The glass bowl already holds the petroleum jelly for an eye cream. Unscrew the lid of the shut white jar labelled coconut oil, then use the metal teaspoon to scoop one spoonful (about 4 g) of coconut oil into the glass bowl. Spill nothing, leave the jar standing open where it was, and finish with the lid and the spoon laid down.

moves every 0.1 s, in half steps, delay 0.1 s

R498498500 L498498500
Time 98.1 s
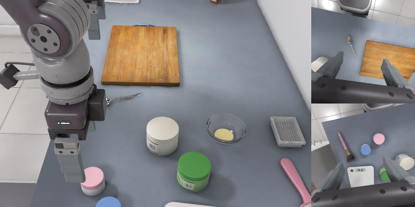C543 R472610338499600500501500600094e427499346 L464613445500600500501500600094e428497448

R498502500 L498502500
R498514500e502518500 L498514500e502518500
R498530502e500532500 L498530502e500534500
R498542502e502544500 L498542502e502544500
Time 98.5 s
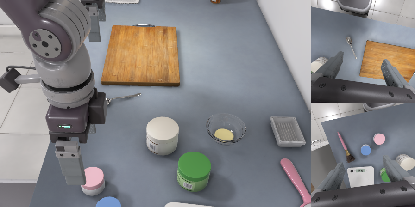C543 R472613338499600500501500600094e428501346 L464616445500600500501500600094e428498448

R498550500e504548500 L498550500e506550500
R498548500e504550500 L498550500e506550500
R498544500e502546500 L498544500e502546500
R498538500e500542500 L498538500e500542500
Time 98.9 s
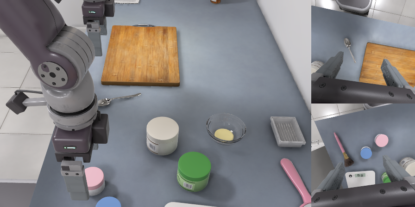C543 R472624338499600500501500600094e428511346 L464626445499600500501500600094e429508448

R496538500e500542500 L498538500e500542500
R498540500e500544500 L498540502e502544500
R498542502e502544500 L498542502e502544500
R498536502e500540500 L498538500e500540500
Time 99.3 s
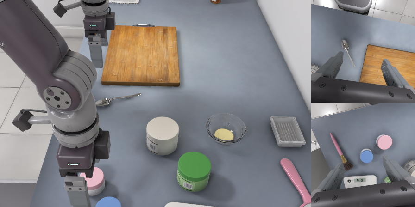C543 R472633337499600500501500600094e428520346 L464636445500600500501500600094e428517448

R498526500e496534500 L498526500e494532500
R498512500e496520500 L498512500e494520500
hold
hold
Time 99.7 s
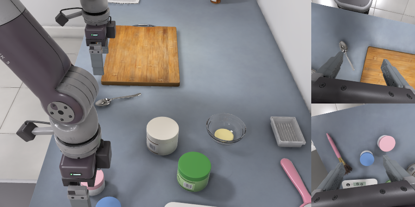C543 R472638338499600500501500600094e427527346 L464640445500600500501500600094e427524448

hold
hold
R500500508504508500500
R503502518512518501500
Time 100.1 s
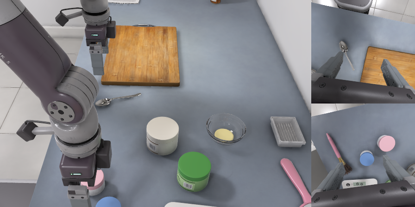C543 R472638338499600500501500600094e428527346 L464641445500600500501500600094e428524448

R505504532520530503500
R508504542528540505500
R510506550534548507500
R512506554536552508500
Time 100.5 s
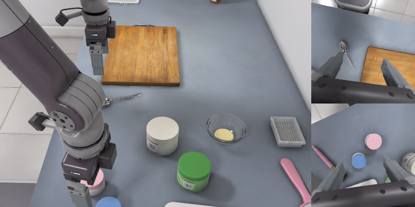C543 R473639345498599517527484595094e429529345 L464641445500600500501500600094e428524448

R512504554536552508500
R512504554536552508500
R514504551536552508500
R516502551536552508500
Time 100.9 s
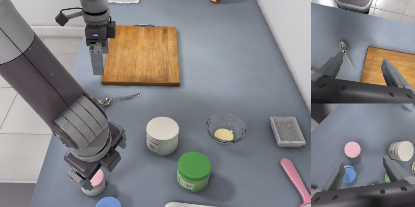C543 R476641357503591542562465571094e431533343 L464641445500600500501500600094e428524448

R516502551538552508500
R516504551538552508500
R516502549538552508500
R516502547536552508500
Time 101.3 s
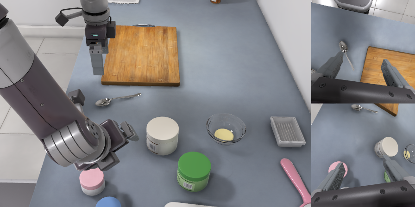C543 R480641366515579559583457536094e433538341 L464641445500600500501500600094e428524448

R518502547536552508500
R518502547538550508500
R518504543538552508500
R520506537536552506500
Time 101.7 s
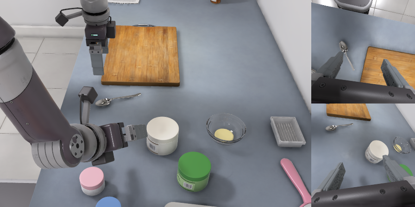C543 R485642378537561569591461485094e434543343 L464641445500600500501500600094e428524448

R519508527530544505500
R517512519524536505500e497534520 Le504502500
R517512515522532505500e471544523 Le506500500
R521516513526538505500
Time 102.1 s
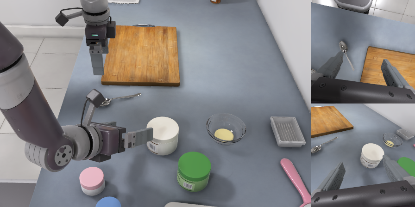C543 R489645383556550566582473450094e434549347 L464641445500600500501500600094e428524448

R524524511532546505500
R526530509532550505500
R526528507532550503500
R520524505526542503500e465556535 Le504502500
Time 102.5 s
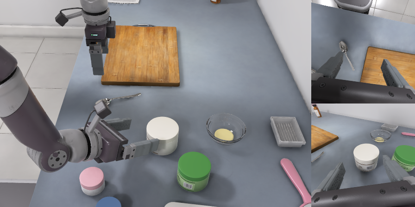C543 R495651385575539554561490422094e426562354 L464641445500600500501500600094e428524448

R512516501516528501500e479536525 Le506500500
R506508500508516502500 L498498500
hold
hold
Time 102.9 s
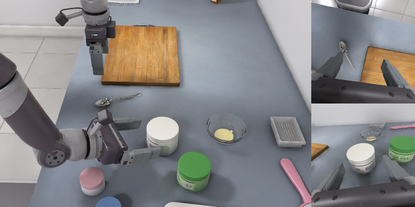C543 R498654385583534543546500411094e421571359 L464641445500600500501500600094e429524448

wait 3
R498496502
hold
hold
R500506504 L502498494500510500500
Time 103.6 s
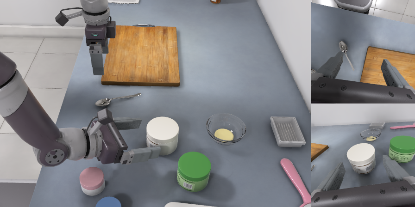C543 R498654386584535543546500411094e421570360 L464641445500600500501500600094e429524448

R504516508 L507496488500522498500
R515522513 L513494479500540498500
R525522517 L519494471498556498500
R531522519 L521494465498564496500
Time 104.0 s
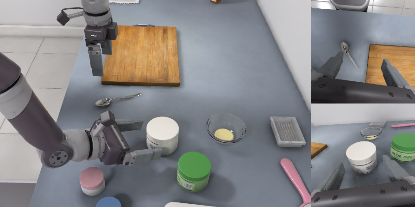C543 R500657387584534543546500411094e422574361 L466640443500600500517500598094e429524446

R531518517e490544508 L522492463498566496500e504504490
R525514513 L522492463500568496500
R516508509500500500460e494526504 L522492463500568496500e506506490
R508502506500500500460 L522492463500568496500
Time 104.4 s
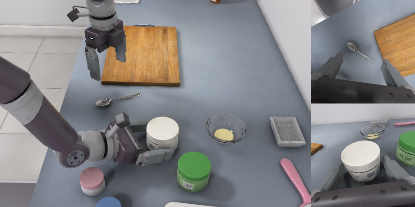C543 R506661391584534543546500411094e422582363 L471639436502600498557501582094e430525442

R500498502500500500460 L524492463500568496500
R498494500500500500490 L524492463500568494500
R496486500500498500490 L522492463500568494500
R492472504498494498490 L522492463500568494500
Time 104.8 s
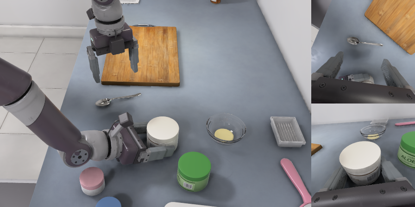C543 R508662392584534543546500411076e422583363 L477638427504600496593498537094e431527438

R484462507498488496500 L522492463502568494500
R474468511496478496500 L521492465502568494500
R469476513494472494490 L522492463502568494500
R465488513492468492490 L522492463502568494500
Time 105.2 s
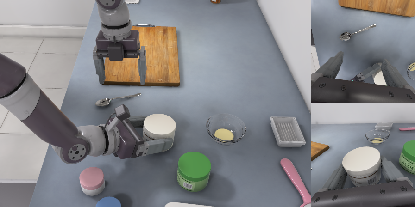C543 R506656393581534548551498414079e421578362 L481636420505600495600495493094e432529435

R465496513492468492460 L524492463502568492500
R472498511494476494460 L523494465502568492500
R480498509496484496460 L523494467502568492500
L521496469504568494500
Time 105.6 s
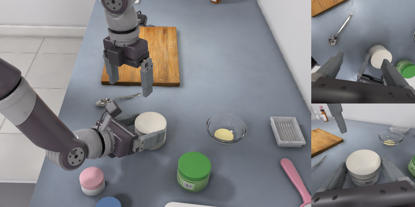C543 R498654395570534563570490429083e421576358 L488635411507600493579490439094e433533431

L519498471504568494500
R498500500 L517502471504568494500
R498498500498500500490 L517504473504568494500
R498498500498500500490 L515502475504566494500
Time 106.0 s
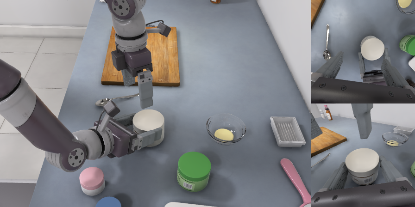C543 R497654396567534566572489432077e421576358 L492635404508599492538490408094e435537428

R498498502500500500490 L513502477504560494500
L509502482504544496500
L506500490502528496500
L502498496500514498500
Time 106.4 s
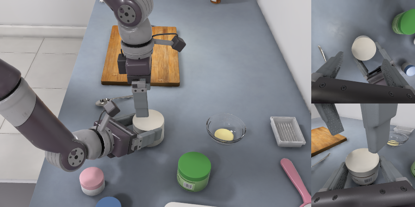C543 R497654396567534566572489432077e421576358 L496636399508599492495493400094e437542425

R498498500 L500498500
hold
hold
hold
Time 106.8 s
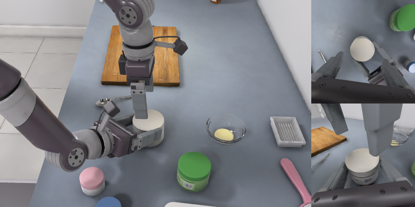C543 R497654396567534566572489432077e421576358 L496636398508599492489493401094e437542425

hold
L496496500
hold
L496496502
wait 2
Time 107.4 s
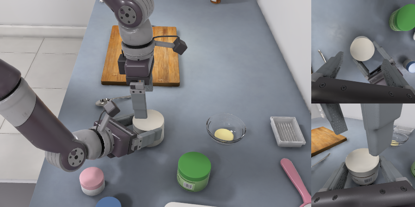C543 R497654396567534566572489432077e421576358 L496636398508599492489493401094e437542425

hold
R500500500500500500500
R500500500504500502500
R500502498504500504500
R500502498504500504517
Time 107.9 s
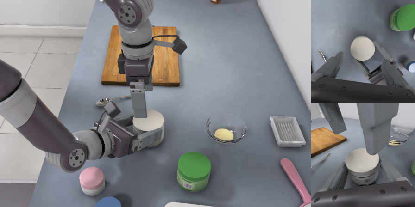C543 R497655396567534566572491432077e422576358 L496636398508599492489493401094e437542425

hold
hold
L498498500
R500498502
R502504504502506502500
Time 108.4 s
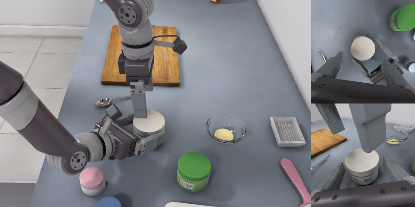C543 R497655396566534567572494431094e422577357 L496636398508599492489493401094e437542425

R504512506504512504500
R506522510504518506500
R508528510504522506500
R504522508504516504500
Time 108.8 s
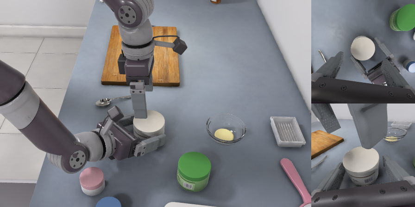C543 R498657396570534563568497427094e422579359 L496636398508599492489493401094e437542425

R500516504502508502500
hold
hold
hold
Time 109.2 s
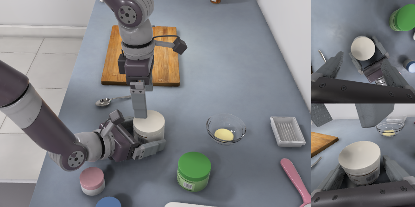C543 R500662398574534557561500421094e422582362 L496636398508599492489493401094e437542425

R498498500500500500460
R498498500500500500460
R498498502500500500460
R498498502500500500490
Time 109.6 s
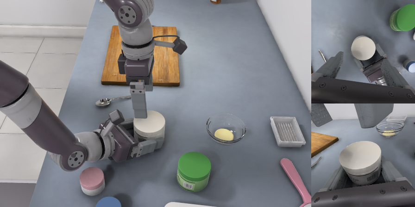C543 R500662398574534557561500421076e422582362 L496636398508599492489493401094e437542425

R498496502500500500490
R498490500500500500490
R496482500498496498500
R494472498496492494500
R492472496492486492500
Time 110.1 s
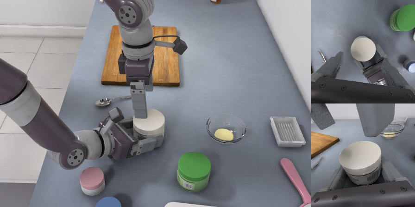C543 R499660398574534558562499422076e421580362 L496636398508599492489493401094e437542425

R490474494490482490500
R490478494492484492500
R490484496494488494500
R494490498496492496500
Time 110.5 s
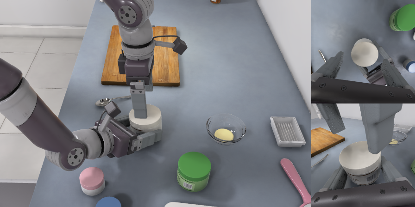C543 R497655396569534564570490430076e421576359 L496636398508599492489493401094e437542425

hold
hold
hold
L494500498
L492504494500498500500
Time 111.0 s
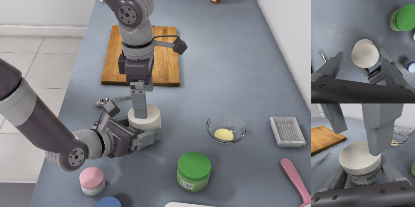C543 R497655396567535565572488432076e421576358 L496636398508599492489493401094e437542425

L494514494
L496524496500498500500
L498528498
L500528498
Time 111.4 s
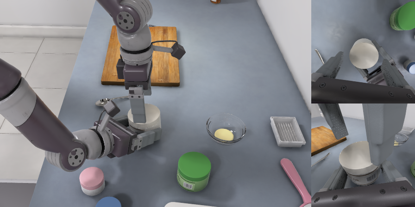C543 R497655396567534565572488432076e421576358 L495638397508599492490493401094e437544424

L500522498
L498514500
L498506500
hold
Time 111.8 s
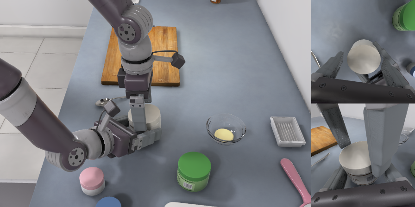C543 R497655396567534565572488432076e421576358 L495644396508599492490493401094e438547423

hold
L498498502500500500460
L498498502500500500460
L498498502500500498460
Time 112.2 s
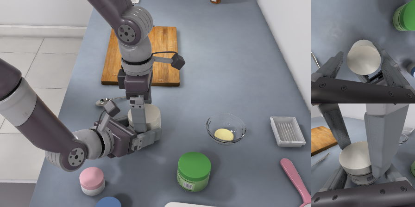C543 R497655396567534565572488432076e421576358 L495645396508599492490493401086e438548423

L498498502500500498490
L498498502500500500490
L498498502500500500490
R498496500
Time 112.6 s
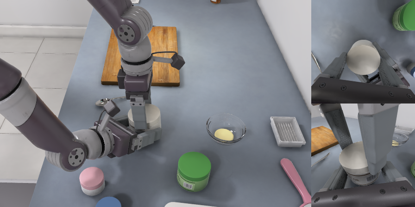C543 R497655396567534565572488432076e421576358 L495645396508599492490493401079e438548423

hold
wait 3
L498498502498476502500
L498498502496448504500
L498498500494418506500
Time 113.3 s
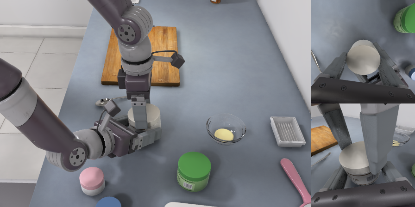C543 R497655396566535567574488433076e422575358 L495644396508599492501492400079e438548423

L498498502492400506500
L498498502492394506500
L498498504492392508500
L498498504492394508500
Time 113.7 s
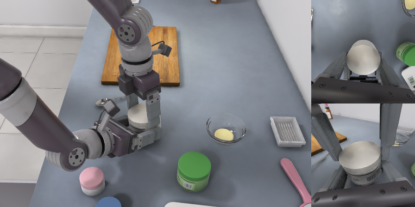C543 R497655396567534566572488432076e421576358 L495644396508599492567489427079e438548423

L498498504492394506500
L498498504492394506500
L496498504492394508500
L496498504492394508500
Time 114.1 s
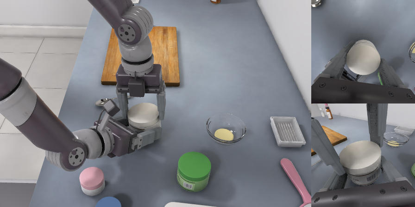C543 R497655397567534566573487432076e421576358 L496644396508599492600492497079e438548423

L496498504492394508500
L496498504492394508500
L496498504492394508500
L494498504492396508500
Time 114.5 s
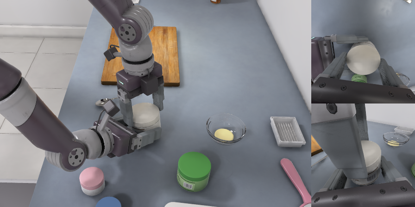C543 R497655396567534566573488432076e421576358 L496644396508599492572500570079e438548423

L494498504492396508500
L494500504492394508500
L494500504492394508500
L494498502492396510500
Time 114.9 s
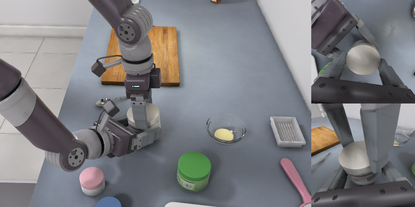C543 R497655396567534566573488432076e421576358 L496644396509599492511507599079e438547423

L494498502490396510500
L494498502490394510500
L494498502492394510500
L494498502492394510500
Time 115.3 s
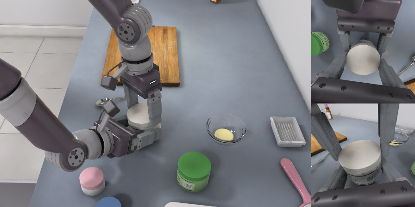C543 R497655396567535566572489432076e421575358 L496644396509599491429512570079e438547423

L494498502490394510500
L494498502490394510500
L494498502490396510500
L496498500492396510500
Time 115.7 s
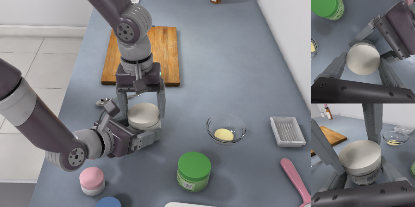C543 R497655396567535566572489432076e421575358 L496644396509599492400509498079e438547423

L496498500490396510500
L496498500490396510500
L496498502490402510510
L498498502494438506509
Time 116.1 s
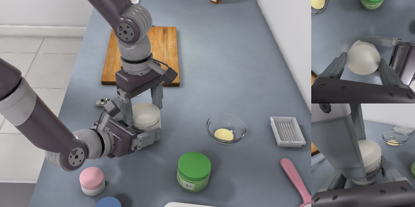C543 R497655396567535565572489432076e421575358 L495644396509599492431500428079e438547423

L498498500498478502500
L498498500500496500500
L498498500502506500500
L498498502504538498500
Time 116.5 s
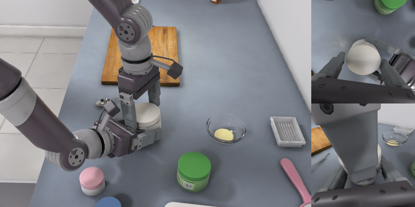C543 R497655396567534565572488432076e421575358 L495644396508599492445498416088e438547423

L498498502506570494500
L498498502506584492500
L496496500508586494500
L496496500508588494500
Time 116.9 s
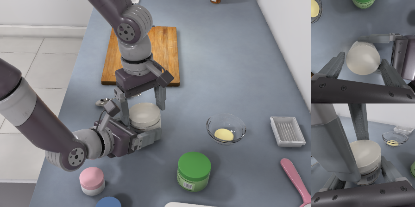C543 R497655396567534565572488432076e421575358 L495644396508599492415503447088e438547423

L498498500508588494500
L498500502508586494500
L498498502506580494500
L498498502504552496500
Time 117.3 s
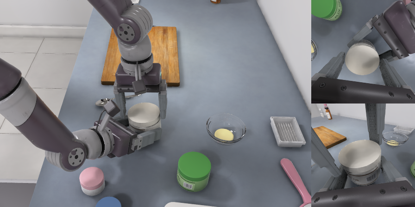C543 R497655396567534565572488432076e421575358 L495644396508599492402509517088e438548423

hold
L498498500
hold
L498498500500500500460
L498498502500500500460
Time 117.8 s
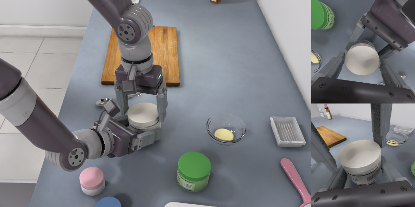C543 R497655396567534565572488432076e421575358 L495644396508599492406510532088e438548423

L498498502500500500460
L496498502500500500490
L496498502498488500490
L496498502496466502490
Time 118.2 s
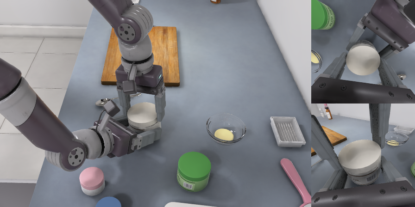C543 R497655396567534565572488432076e421575358 L496644396508599492406510533077e438548423

L496498502494440504500
L496498502492418506500
L496498502492404508500
L498498502492400508500
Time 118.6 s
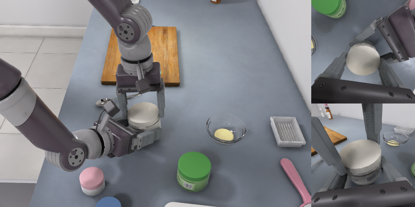C543 R497655396567534566572488432076e421575358 L495644396509599492401508492077e438547423

L498498502492400508500
L496498502492402508500
L496496502494424506500
L496492502498462502500
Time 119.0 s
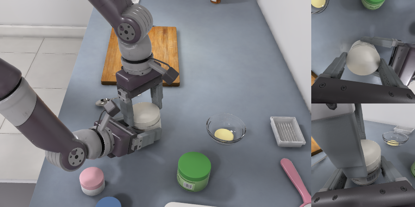C543 R497655396567535565572488432076e421575358 L495644396508599492426501433077e438547423

L496492502
L496494502500500500500
hold
L498498502
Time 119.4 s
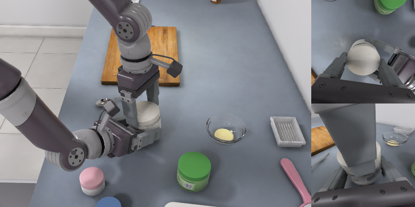C543 R497655396567534565572488432076e421575358 L495643396509599492445498416077e437547423

hold
L498496502
L496490502
L492480504
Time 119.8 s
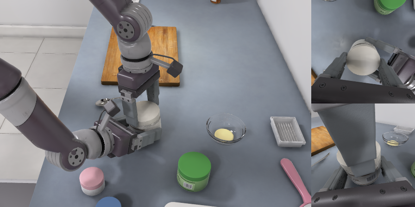C543 R497655396567535565572488432076e421575358 L495643396508599492445498416077e437547423

L486472507500502500500
L472470509502508502500
L453478514504516504500
L433488517506522504500
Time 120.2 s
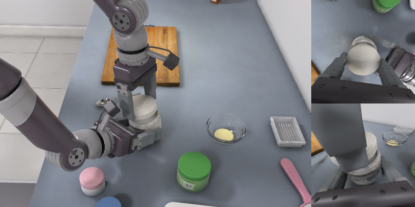C543 R497655396567534565572488432076e421575358 L492638398508599492443498418077e435541424

L421496519506526504500
L415504520506532504500
L413510520506534506500
L415520520508536506500
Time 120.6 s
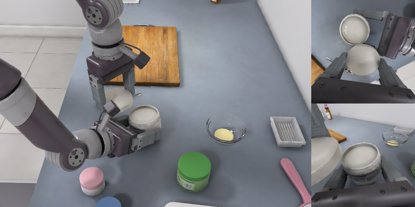C543 R497655396567534565572488432076e421575358 L479637401505600495430500428077e428532425

L419532519508540506500
L429542517504536506500
L445552514502528504500
L462556510500518500500
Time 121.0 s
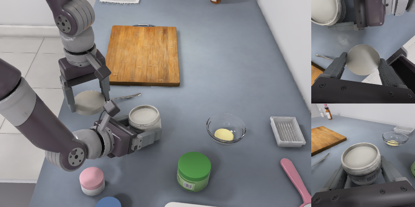C543 R497655396567534565572488432076e421576358 L460644405500600500412500453077e424529424

L474558507500512500500
L482548505
L488534503500504500500
L492518502
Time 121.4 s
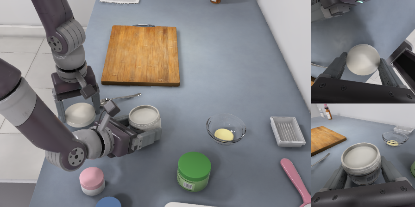C543 R497655396567535565572488432076e421575358 L454655407500600500408500462077e427536421

L496506500
hold
hold
hold
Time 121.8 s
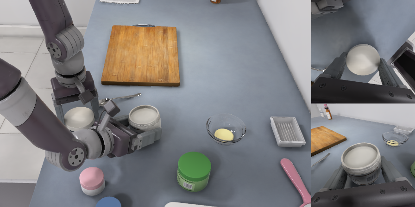C543 R497655396567534565572488432076e421575358 L453659407500600500407500463077e428538420

L498504502
L498512502
L498518500
L498518500
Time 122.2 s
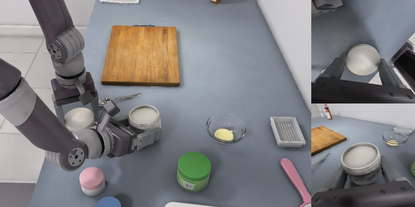C543 R497655396567534565572488432076e421575358 L453660407500600500407500463077e428539420

L498514500
L498508502500500498513
hold
L498504502500500500500
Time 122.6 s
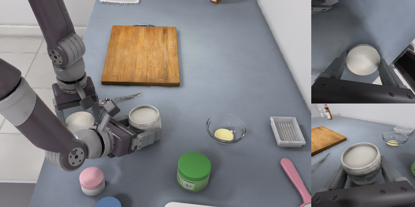C543 R497654396567534565572488432076e421575358 L453663407500600500407500463077e429542420

hold
hold
hold
L498496500
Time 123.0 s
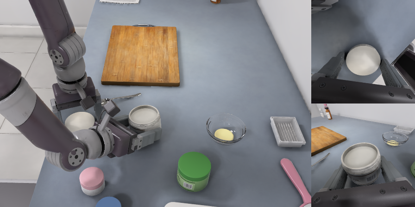C543 R497655396567534565572488432076e421576358 L453664407499600500407499463090e429542420

L498486500
L498474502500504500500
L500460504500518500500
L504452506500534500500
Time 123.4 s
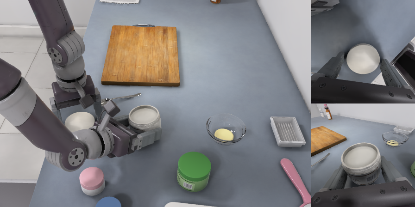C543 R497655396567534565572488432076e421575358 L453662407500600500407500463090e428540420

L508456510500560500500
L513464513500582500460
L515474517500592500460
L517480517500596500466
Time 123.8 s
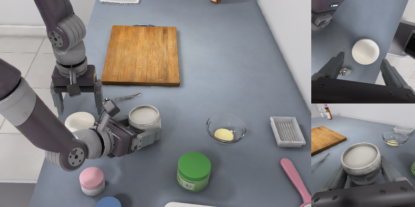C543 R497655396567534565572488432076e421576358 L455652409500600500400500506076e426533423

L519488521500598500500
L521492523500598500500
L521496523502598500500e517502513
L521498523502598498500e516504511
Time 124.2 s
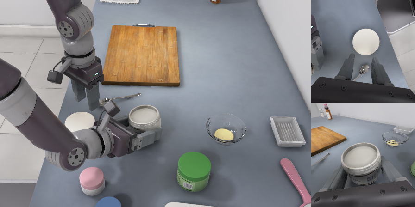C543 R497655396567534565572488432076e421575358 L459649413500600499429500571042e427532427

L523500525500598498500e515506515
L523500525500598500500e513510515
L523498525502598500500e513508515
L521498523502600500500e513508513
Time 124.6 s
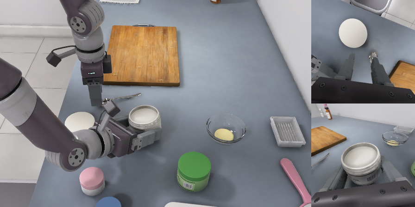C543 R497655396567534565572488432076e422575358 L464650418500600500495500600042e430533430

L523498523500598500500e511508516
L523498525500598500500e511510516
L521498525500598500500e511508516
L521498523500600498500e511508514
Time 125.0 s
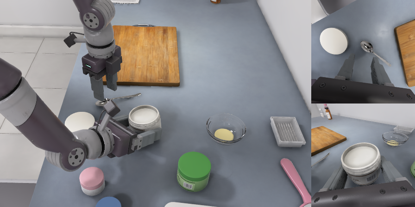C543 R497655396567534565572488432076e421575358 L470650423500600500564501577042e433534434

L521502523500598498500e513510513
L521504523502598498500e512514511
L519510521502598500500e512516511
L517516517500598500500e514520511
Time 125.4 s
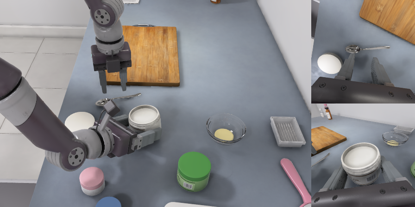C543 R497655396567534565572488432076e421575358 L475650428500600500599500514042e435536437

L515520515500598498500e516522509
L515522515500598498500
L513522515502594500500
L513520513502588500500
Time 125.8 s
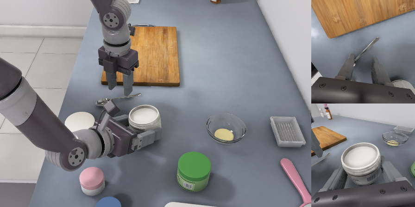C543 R497655396567534565572488432076e422575358 L479655432500600500583500444042e438541439

L508516512500566498500
L504510508500542498500
L500502504500522500500
hold
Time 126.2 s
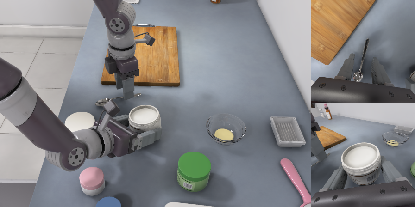C543 R497655396567535565572488432076e421575358 L481659434500600500545500411042e440545441

hold
hold
L498506500500498498488
L496514500
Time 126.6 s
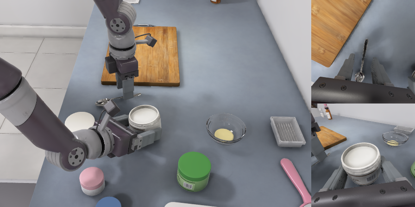C543 R497655396567534565572488432076e422575358 L481659434500600500542500409042e440545441

L496520502500498500500
L496520502
L496516500
L498510500500500500470
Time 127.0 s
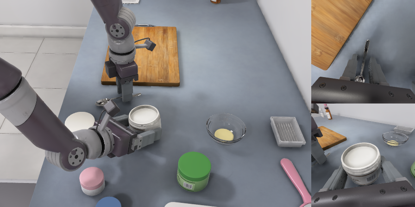C543 R497655396567535565572488432076e422575358 L481662435500600500543500410030e442548441

L498504500
L498500500
hold
L498500500500498500500
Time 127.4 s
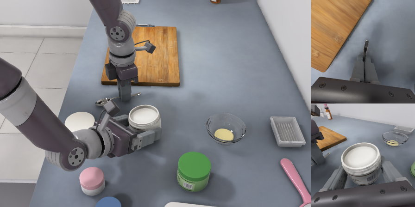C543 R497655396567534565572488432076e422575358 L481664435500600500543500410006e442549441

L498492500500494500500
L498486500500484500500
L498486500500460498500
L498490500500436500500
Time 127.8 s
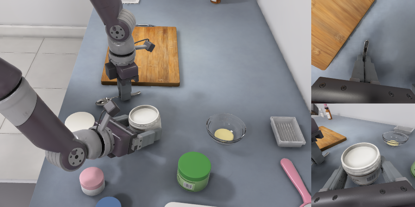C543 R497655396567535565572488432076e422575358 L481663435500600500548500412006e442548441

L498494500500422500500
L500496500500416500500
L498498500500416500500
L498498500500416500500
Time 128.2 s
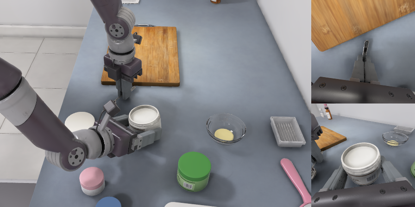C543 R497655396567534565572488432076e422575358 L481662434500600500587500451006e441547441

L498498500500416500500
L498498500500414500500
L498498502500414500500
L498498502500416498500
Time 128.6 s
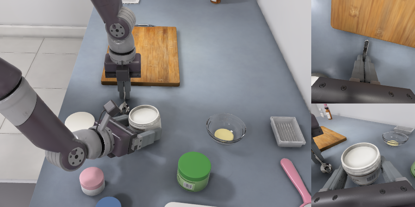C543 R497655396567534565572488432076e421575358 L481662434500600500600500504006e441548441

L498498500500416498500
L498498498498414500500
L498498500498414500500
L498498500500416500500
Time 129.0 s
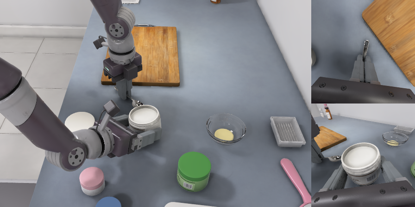C543 R497655396567534565572488432076e422575358 L481662434500600500572500569006e441547441

L498502500500424500500
L498506500500436500500
L498510500500460500500
L498510500500482500536
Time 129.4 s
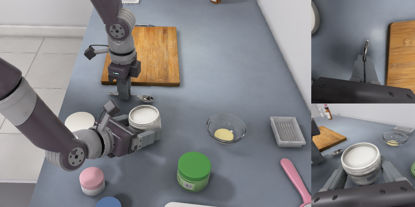C543 R497655396567535565572488432076e421575358 L481663435500600500524500597006e441548441

hold
hold
hold
L498500500500502498500
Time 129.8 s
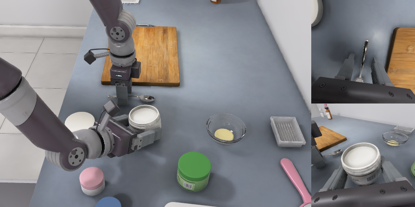C543 R497655396567535565572488432076e422575358 L481664435500600500515500599043e442549441

L498498500497500488500
L500496500495500478500
L504492498495500466500
L506490498494500458500
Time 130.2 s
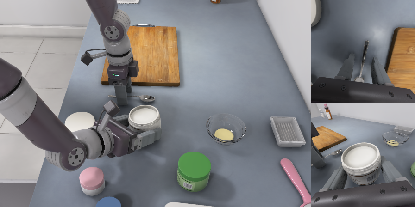C543 R497655396567534565572488432076e422575358 L481664435508600498516500599042e440547441

L506488498492500454500
L504486498492500452500
L504484498492500450500
L504486500492500452500
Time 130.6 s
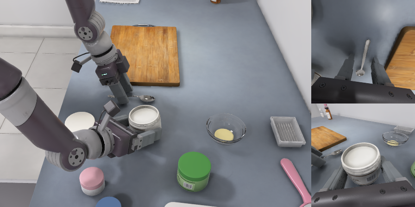C543 R497655396567534565572488432076e422575358 L482662434540591494516500599042e436544441

L502488500492500460500
L500492500495500472500
L500494500497500484500
hold
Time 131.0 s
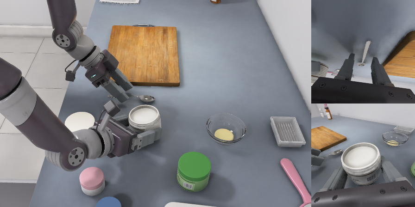C543 R497655396567535565572488432076e422575358 L483660434564576490516500599042e435547442

hold
hold
hold
L500500498
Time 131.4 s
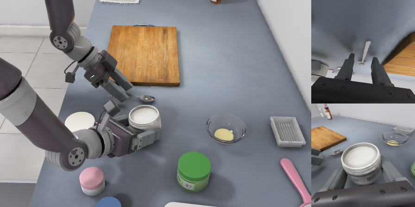C543 R497655396567535565572488432076e422575358 L483659434566574489516500599042e435548442

hold
hold
hold
L496502502500500500488
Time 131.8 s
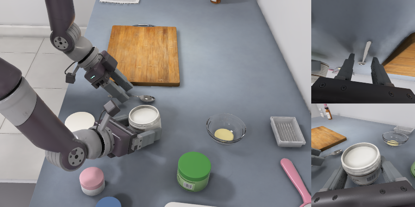C543 R497655396567535565572488432076e422575358 L483660434566574489516500599042e435548442

L494506504500498500500
L494510504
L496510502
Le514508495
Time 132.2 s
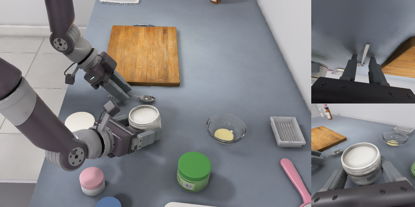C543 R497655396567535565572488432076e422575358 L482661435566574490515500599030e435550442

L498502500
hold
L498502500500500500470
hold
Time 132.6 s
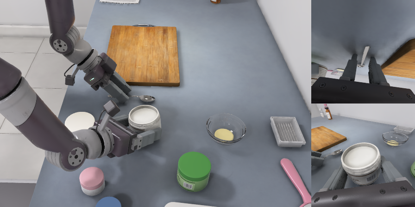C543 R497655396567534565572488432076e422575358 L482662435566574490515500599030e436550441

hold
hold
hold
hold
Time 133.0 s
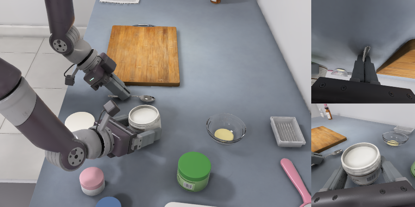C543 R497655396567534565572488432076e422575358 L482662435567574490515500599006e436550441

L498492500
L498480498500500502500
L498458494500500508500
L496440488503502514500
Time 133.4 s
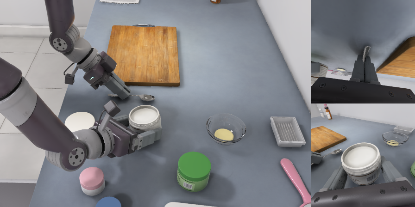C543 R497655396567535565572488432076e422575358 L482660435566575490515500599006e436548441

L493428478505506528500
L491420466508510538500
L488416454508514536500
L490416444507516530500
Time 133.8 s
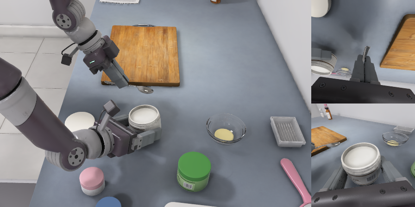C543 R497654396567534565572488432076e422575358 L481646430551586491519500598006e429531440

L489424436507518526500
L489432430507520526500
L489452428511520532500
L487472432514518537500
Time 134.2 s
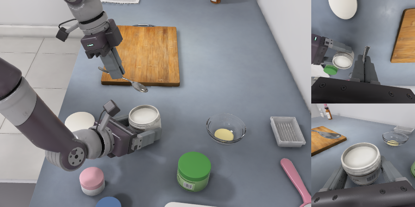C543 R497655396567534565572488432076e422575358 L479630417531595490531500595006e421520435

L488490446511512532500
L490500464509506522500
L495502484504502510500
L496500496
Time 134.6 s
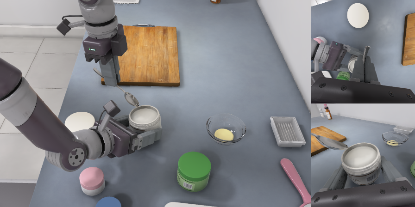C543 R497655396567535565572489432076e422575358 L477627406508600497540500592006e425524428

hold
hold
L502504498502500504500
L508512496502500508500
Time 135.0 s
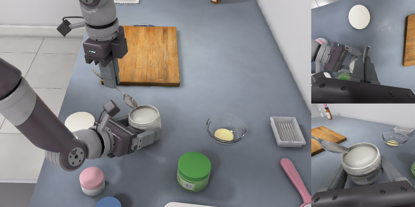C543 R497654396567534565572488432076e422575358 L477627405507600497540500592006e425524428

L512518494502500508500
L516522491502500506500
L518524489500500500500
L518524491498500494500
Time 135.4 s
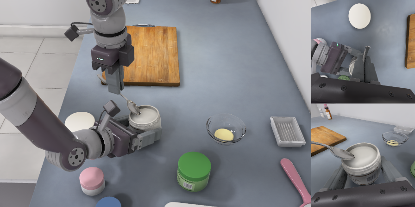C543 R497655396567535565572488432076e422575358 L479631404501600499540500591006e429531425

L512522494493500486500
L508520496491500478500
L504518498487500473500
L500516500485502469500
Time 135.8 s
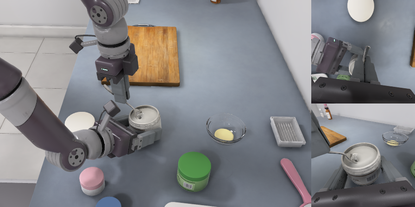C543 R497655396567534565572488432076e422575358 L483637402510599496540500592006e430533425

L498514500485500467500
L498512500485500467500
L496510502485500467500
L494506504487500467500
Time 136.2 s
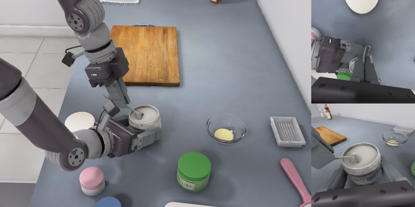C543 R497654396567534565572488432076e422575358 L483641401533593485541500591006e427530426

L492500502485500469500
L492496502485500469500
L494490502485500469500
L494482502487500469500
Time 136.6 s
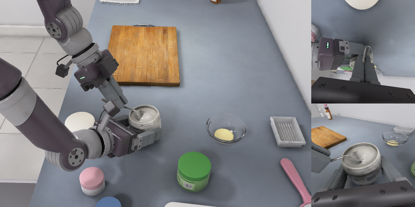C543 R497655396567534565572488432076e422575358 L482642402554581476540500591006e425532427

L494476504489500476500
L496476504493500484500
L498486502498500492500
hold
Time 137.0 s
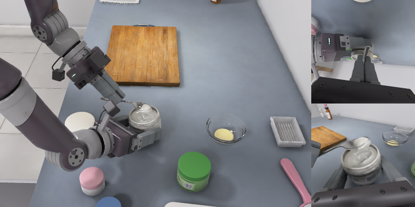C543 R497655396567534565572488432076e422575358 L481637403567568470541500591006e424532428

hold
hold
hold
hold
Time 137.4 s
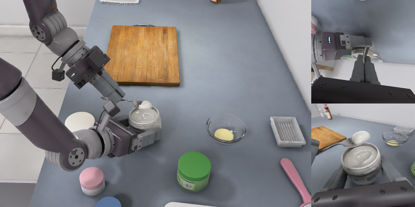C543 R497655396567534565572488432076e422575358 L481637403568567470541500591006e424532428

hold
hold
hold
R502496498502504500500 L514488501500502494500
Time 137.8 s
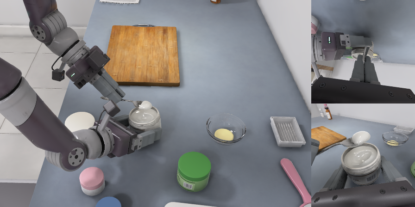C543 R497655396567534565572488432076e422575358 L481637403568567470541500591006e424532428

R508496496504510502500 L534480505499506488500
R518498493506516504500 L562480507501512480500
R524498491508522504500 L585484512507516472500
R528500491508526506500 L599494516514522463500
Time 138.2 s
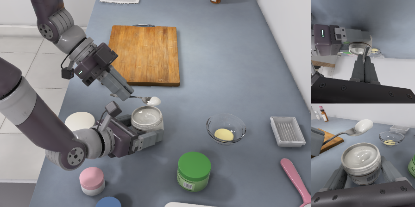C543 R499654395571534561567492427076e422576359 L489634404572561467545496589006e426534431

R528502489508528506500e493512514 L603502520524528457500e557562528
R526510489506526506500 L599506522534532453500e557566528
R522520491504522504500 L593506522540532450500
R514524493502514502500 L583506521546530450500
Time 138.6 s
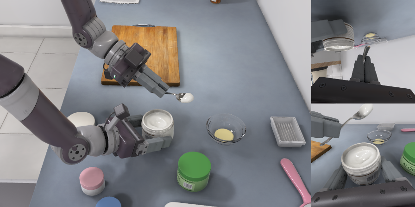C543 R505655393580534550554498416076e421578362 L509634407579547461555472578006e437546436

R504526496500508500500 L575502519550528450500
R500516498 L565498515554526450500
R498508500500500500517 L557494512556524450500
R498502500 L546494510558520450500
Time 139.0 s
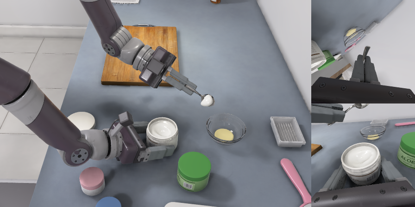C543 R508661392584535543545500411076e421583363 L527636410584532456552429548006e443560442

L538496506558518452500
L530498503558518452500
L520500501560516451500
L514498497560514453500
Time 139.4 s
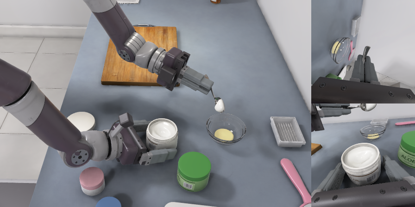C543 R508662392583535543546500411093e422584363 L538635412586519453521402498006e445570444

R496496498 L510494494560514455500
R488492495 L508492490562514455500
R480484491 L503490488562514457500
R467478483 L501488486562514459500
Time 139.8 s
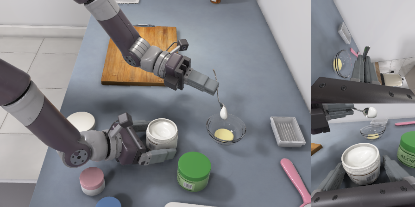C543 R507661391583535543546500411093e421583363 L541635411586512451486412454006e445576444

R457472480 L499488484564516461500
R453466478498500502500 L495490482565516463500
R455460478496500506500 L493490480563514463500
R457452480493500514500 L491492480557514464500
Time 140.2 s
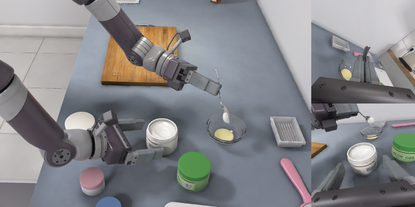C543 R499656387583536542546500411093e416575360 L541633407584512446458451423006e445576444

R457444480489500522500 L491494482551514468500
R457438480487500527500 L492494488539510476500
R457438480485500527500 L492496492525506485500
R463448484487500523500 L496498496512504492500
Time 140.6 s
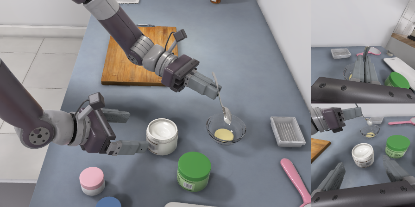C543 R490644382577550539545500411093e411555359 L540632404581514444444493417006e444575443

R474462489493500518500 L498498498
R486480495496500510500
hold
hold
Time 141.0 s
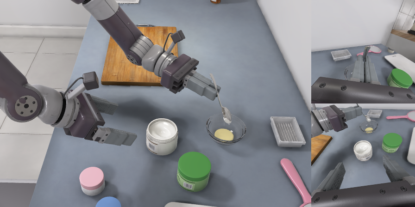C543 R484636379570562535545500411093e405542358 L540632403581514443442500418006e444575443

L498496500
hold
hold
hold
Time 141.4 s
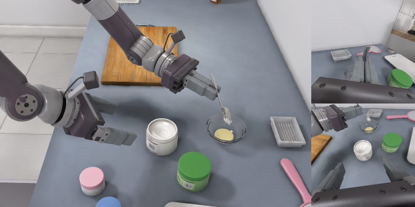C543 R484636379570562535545500411093e405542358 L540632403581514443442500418006e444575443

L496496500
hold
L498496500
hold
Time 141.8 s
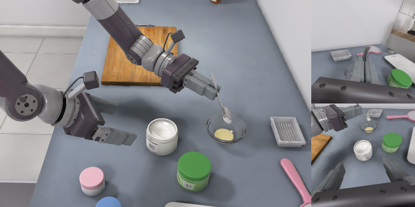C543 R484636379570562535545500411093e405542358 L540632403581514443442500418006e444575443

hold
L498508502498500496500
L498520502496500494500
L498534502494498492500
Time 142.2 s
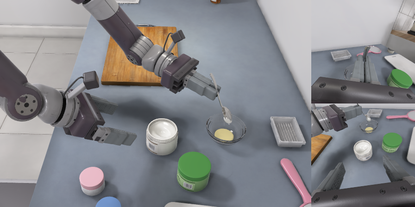C543 R484636379570562535545500411093e405542358 L540632403581513443442500418006e444576443

L496542502494498490500
L494542502494500490500
L494534504494500490500
L494524504
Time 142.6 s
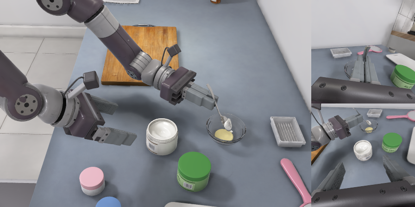C543 R484636379570562535545500411093e405542358 L540640403582506443443500418006e443589443

L494516502498500496500
L494514502
L494514502498500498500
L494510504498500498500
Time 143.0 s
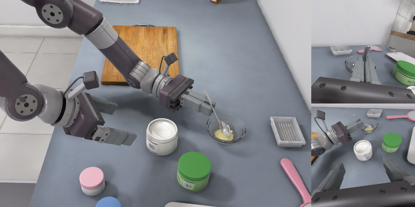C543 R484636379570562535545500411093e405542358 L539646404582501443443500418006e442597443

L494506504
L494500504
L492500504
hold
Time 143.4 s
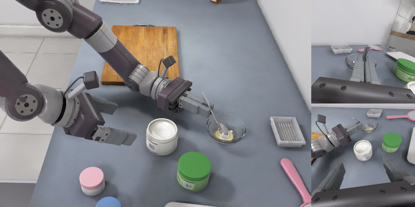C543 R484636379570562535545500411093e405542358 L538648405582500443443500418006e441600444

L498498500502500502500
L500496500
hold
hold
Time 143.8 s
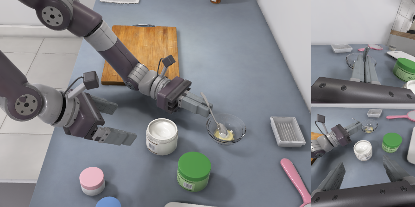C543 R484636379570562535545500411093e405542358 L538648405582501443443500418006e442598444

L498496498502500502500
hold
hold
L500496500500500502500
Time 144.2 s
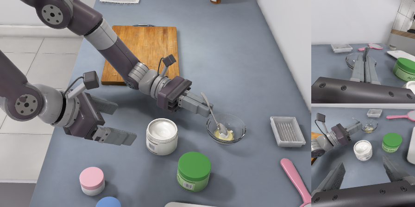C543 R484636379570562535545500411093e405542358 L538648405582503443443500418006e442597444

L500494500502500502500
L500494500502500502500
L500494498502500504500
L500492498502500504500
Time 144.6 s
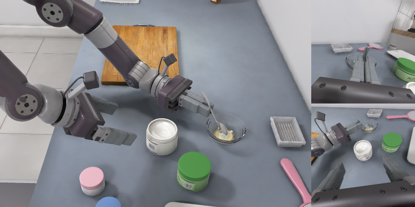C543 R484636379570562535545500411093e405542358 L538647405582504443443500418006e442596444

L500492498504500504500
L500492500504500504500
L502492500502500504500
L500494500502500504500
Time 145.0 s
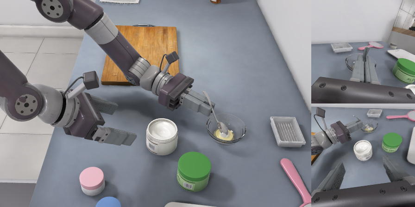C543 R484636379570562535545500411093e405542358 L539646404582508443443500418006e443592443

L500492498504500504500
L500492498504500506500
L500492498
L500492498502500504500
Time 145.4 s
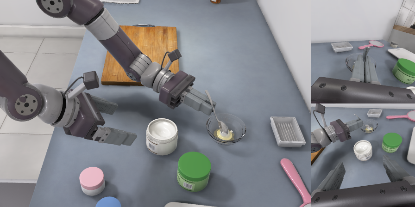C543 R484636379570562535545500411093e405542358 L539645404581512443443500418006e444589443

L500494498502500504500
L502492498504500504500
L502490500504500504500
L500490500504500506500
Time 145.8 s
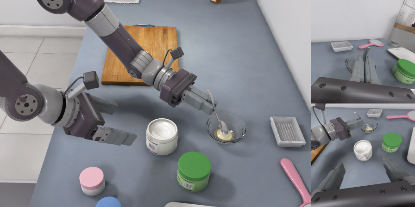C543 R484636379570562535545500411093e405542358 L540644403581516443443500418006e444586443

L500490498
L502492498502500504500
L502492498502500506500
L500490498504500506500
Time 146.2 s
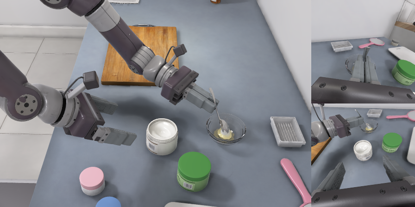C543 R484636379570562535545500411093e405542358 L540643403580521444443500418006e444583442

L500490498504500504500
L500492498504500504500
L502490500504500506500
L502490500
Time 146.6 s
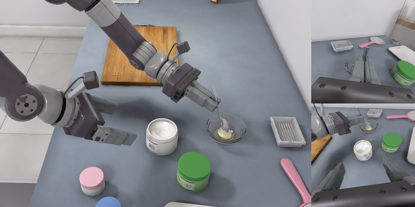C543 R484636379570562535545500411093e405542358 L541642403579525444443500418006e445580442

L500490500502500504500
L500490498502500504500
L500488498504500504500
L498484500502500502500
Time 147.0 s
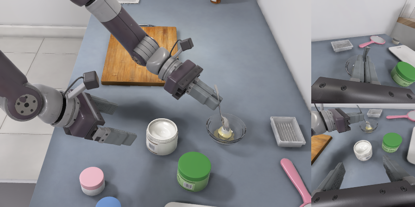C543 R484636379570562535545500411093e405542358 L542640402578529445443500418006e445577441

L498480500
L496474502494500490500
L494470502487500483500
L492472504485500481500
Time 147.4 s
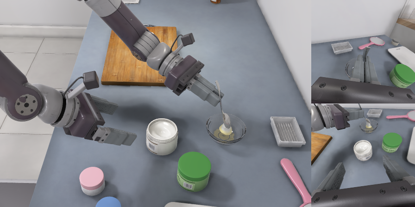C543 R484636379570562535545500411093e405542358 L541636402579528445443500418006e445574441

L494476504487500483500
L496486502
L496494500
hold
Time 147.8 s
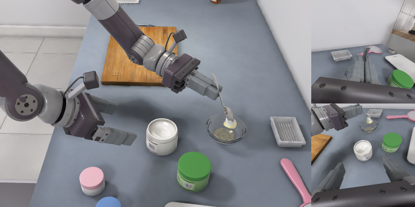C543 R484636379570562535545500411093e405542358 L541632403581514443443500418006e444576442

hold
hold
hold
hold
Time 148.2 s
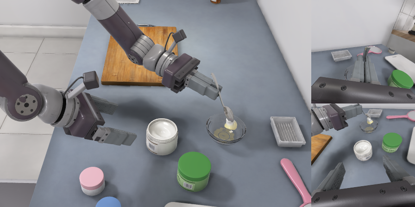C543 R484636379570562535545500411093e405542358 L540631403581514443443500418006e444575442

hold
hold
hold
hold
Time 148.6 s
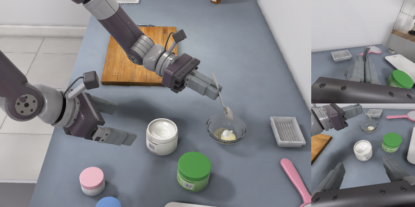C543 R484636379570562535545500411093e405542358 L540631403581514443443500418006e444575442

hold
hold
hold
hold
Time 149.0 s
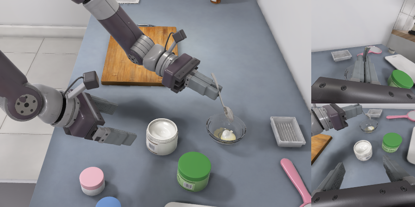C543 R484636379570562535545500411093e405542358 L540631403581514443443500418006e444575442

hold
hold
hold
hold
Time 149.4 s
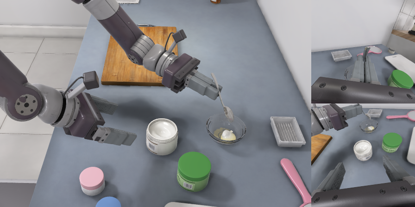C543 R484636379570562535545500411093e405542358 L540631403581514443443500418006e444575442

hold
hold
hold
hold
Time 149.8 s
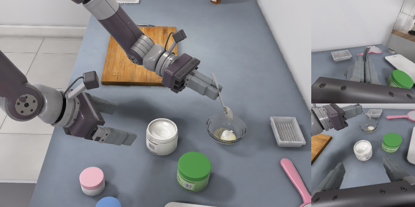C543 R484636379570562535545500411093e405542358 L540631403581514443443500418006e444575442

hold
L496494506492496506500
L491490514481492517500
L485484527467488529500
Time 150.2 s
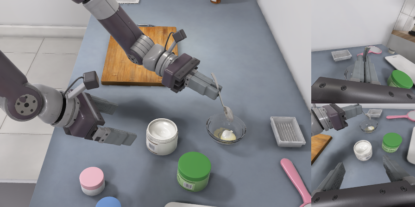C543 R484636379570562535545500411093e405542358 L540631403582514444444497417006e444575442

L480482537456482540500
L476488543448476546500
L470498545446474548500
L468508545444472548500
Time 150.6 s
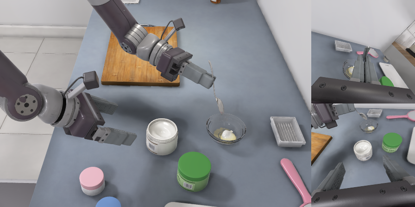C543 R484636379570562535545500411093e405542358 L536629411584521449461458418006e443565445

L464520546444470548500
L460526546444468548500
L454530542444466546500
L452532540444464544500
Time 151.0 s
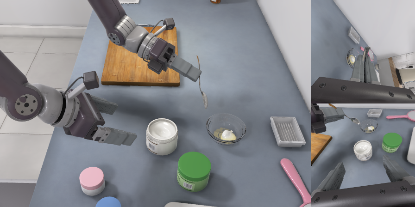C543 R484636379570562535545500411093e405542358 L530632419585530456494423436006e441557448

L450532538444462544500
L445532534444460542500
L441532530446458540500
L439530527446456540500
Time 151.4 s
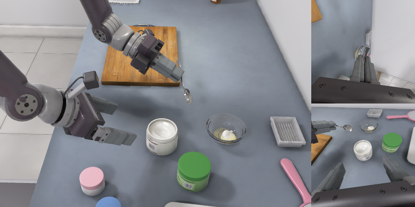C543 R484636379570562535545500411093e405542358 L518639428584542466539409483006e439553449

L437530525446456538500
L437528521447454536500
L437526517447452536500
L436524511447448534500
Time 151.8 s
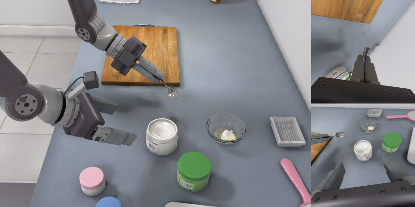C543 R484636379570562535545500411093e405542358 L505646434580553474559427534006e437549450

L438524509449446534500
L442526504451446532500
L446528500453446530500
L452530496455446528500
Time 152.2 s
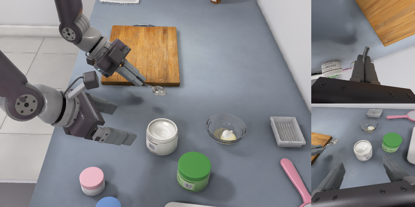C543 R484636379570562535545500411093e405542358 L492651436574564482550464578006e435547447

L458530494461448526500
L468530495471460519500
L480528497482476511500
L490520498492488504500
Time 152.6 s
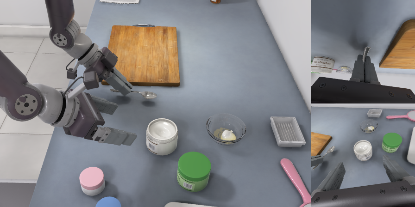C543 R484636379570562535545500411093e405542358 L484657435568572489523494597006e435548443

L496512500498496502526
hold
hold
hold
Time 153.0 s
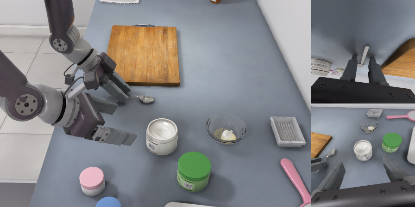C543 R484636379570562535545500411093e405542358 L482661435566574490515500599032e435550442

L498496500
L496490500
L494480500500500500513
L492464500
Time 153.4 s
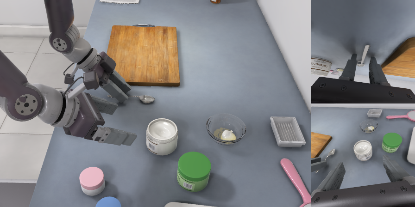C543 R484636379570562535545500411093e405542358 L482661435566574490515500599032e435549442

L486448503500500500533
R498498500 L480432503
L476424503500500500519
L474418505
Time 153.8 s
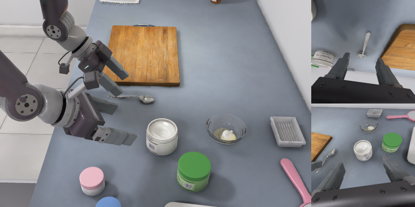C543 R484636379570562535545500411093e405542358 L479650435566574490515500599065e431539442

L472414505500500500510
L472414505
L474422505
L480440503
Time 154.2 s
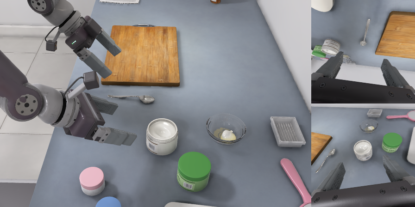C543 R484636379570562535545500411093e406542358 L473632436566574490515500599094e419522444

L486462503
L494482500
L498494500
hold
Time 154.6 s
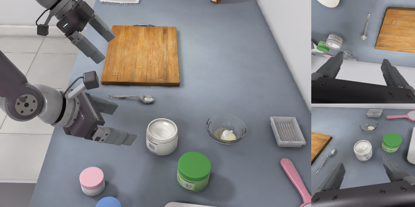C543 R484636379570562535545500411093e406542358 L470623437566574490515500599094e411515446

hold
hold
hold
L498498500
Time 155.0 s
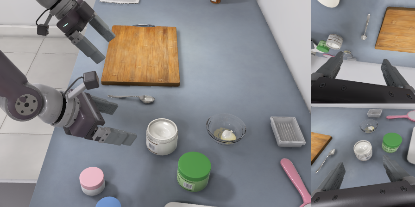C543 R484636379570562535545500411093e406542358 L470623437566574490515500599094e411515446

hold
hold
hold
hold
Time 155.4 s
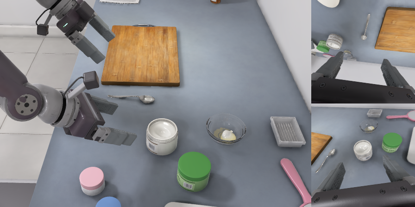C543 R484636379570562535545500411093e406542358 L470623437566574490515500599094e411515446

hold
hold
hold
hold
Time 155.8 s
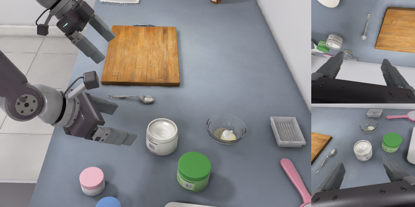C543 R484636379570562535545500411093e406542358 L470623437566574490515500599094e411515446

hold
hold
hold
hold
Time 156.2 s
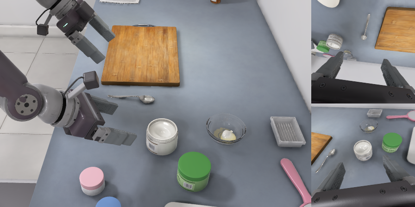C543 R484636379570562535545500411093e406542358 L470623437566574490515500599094e411515446

done
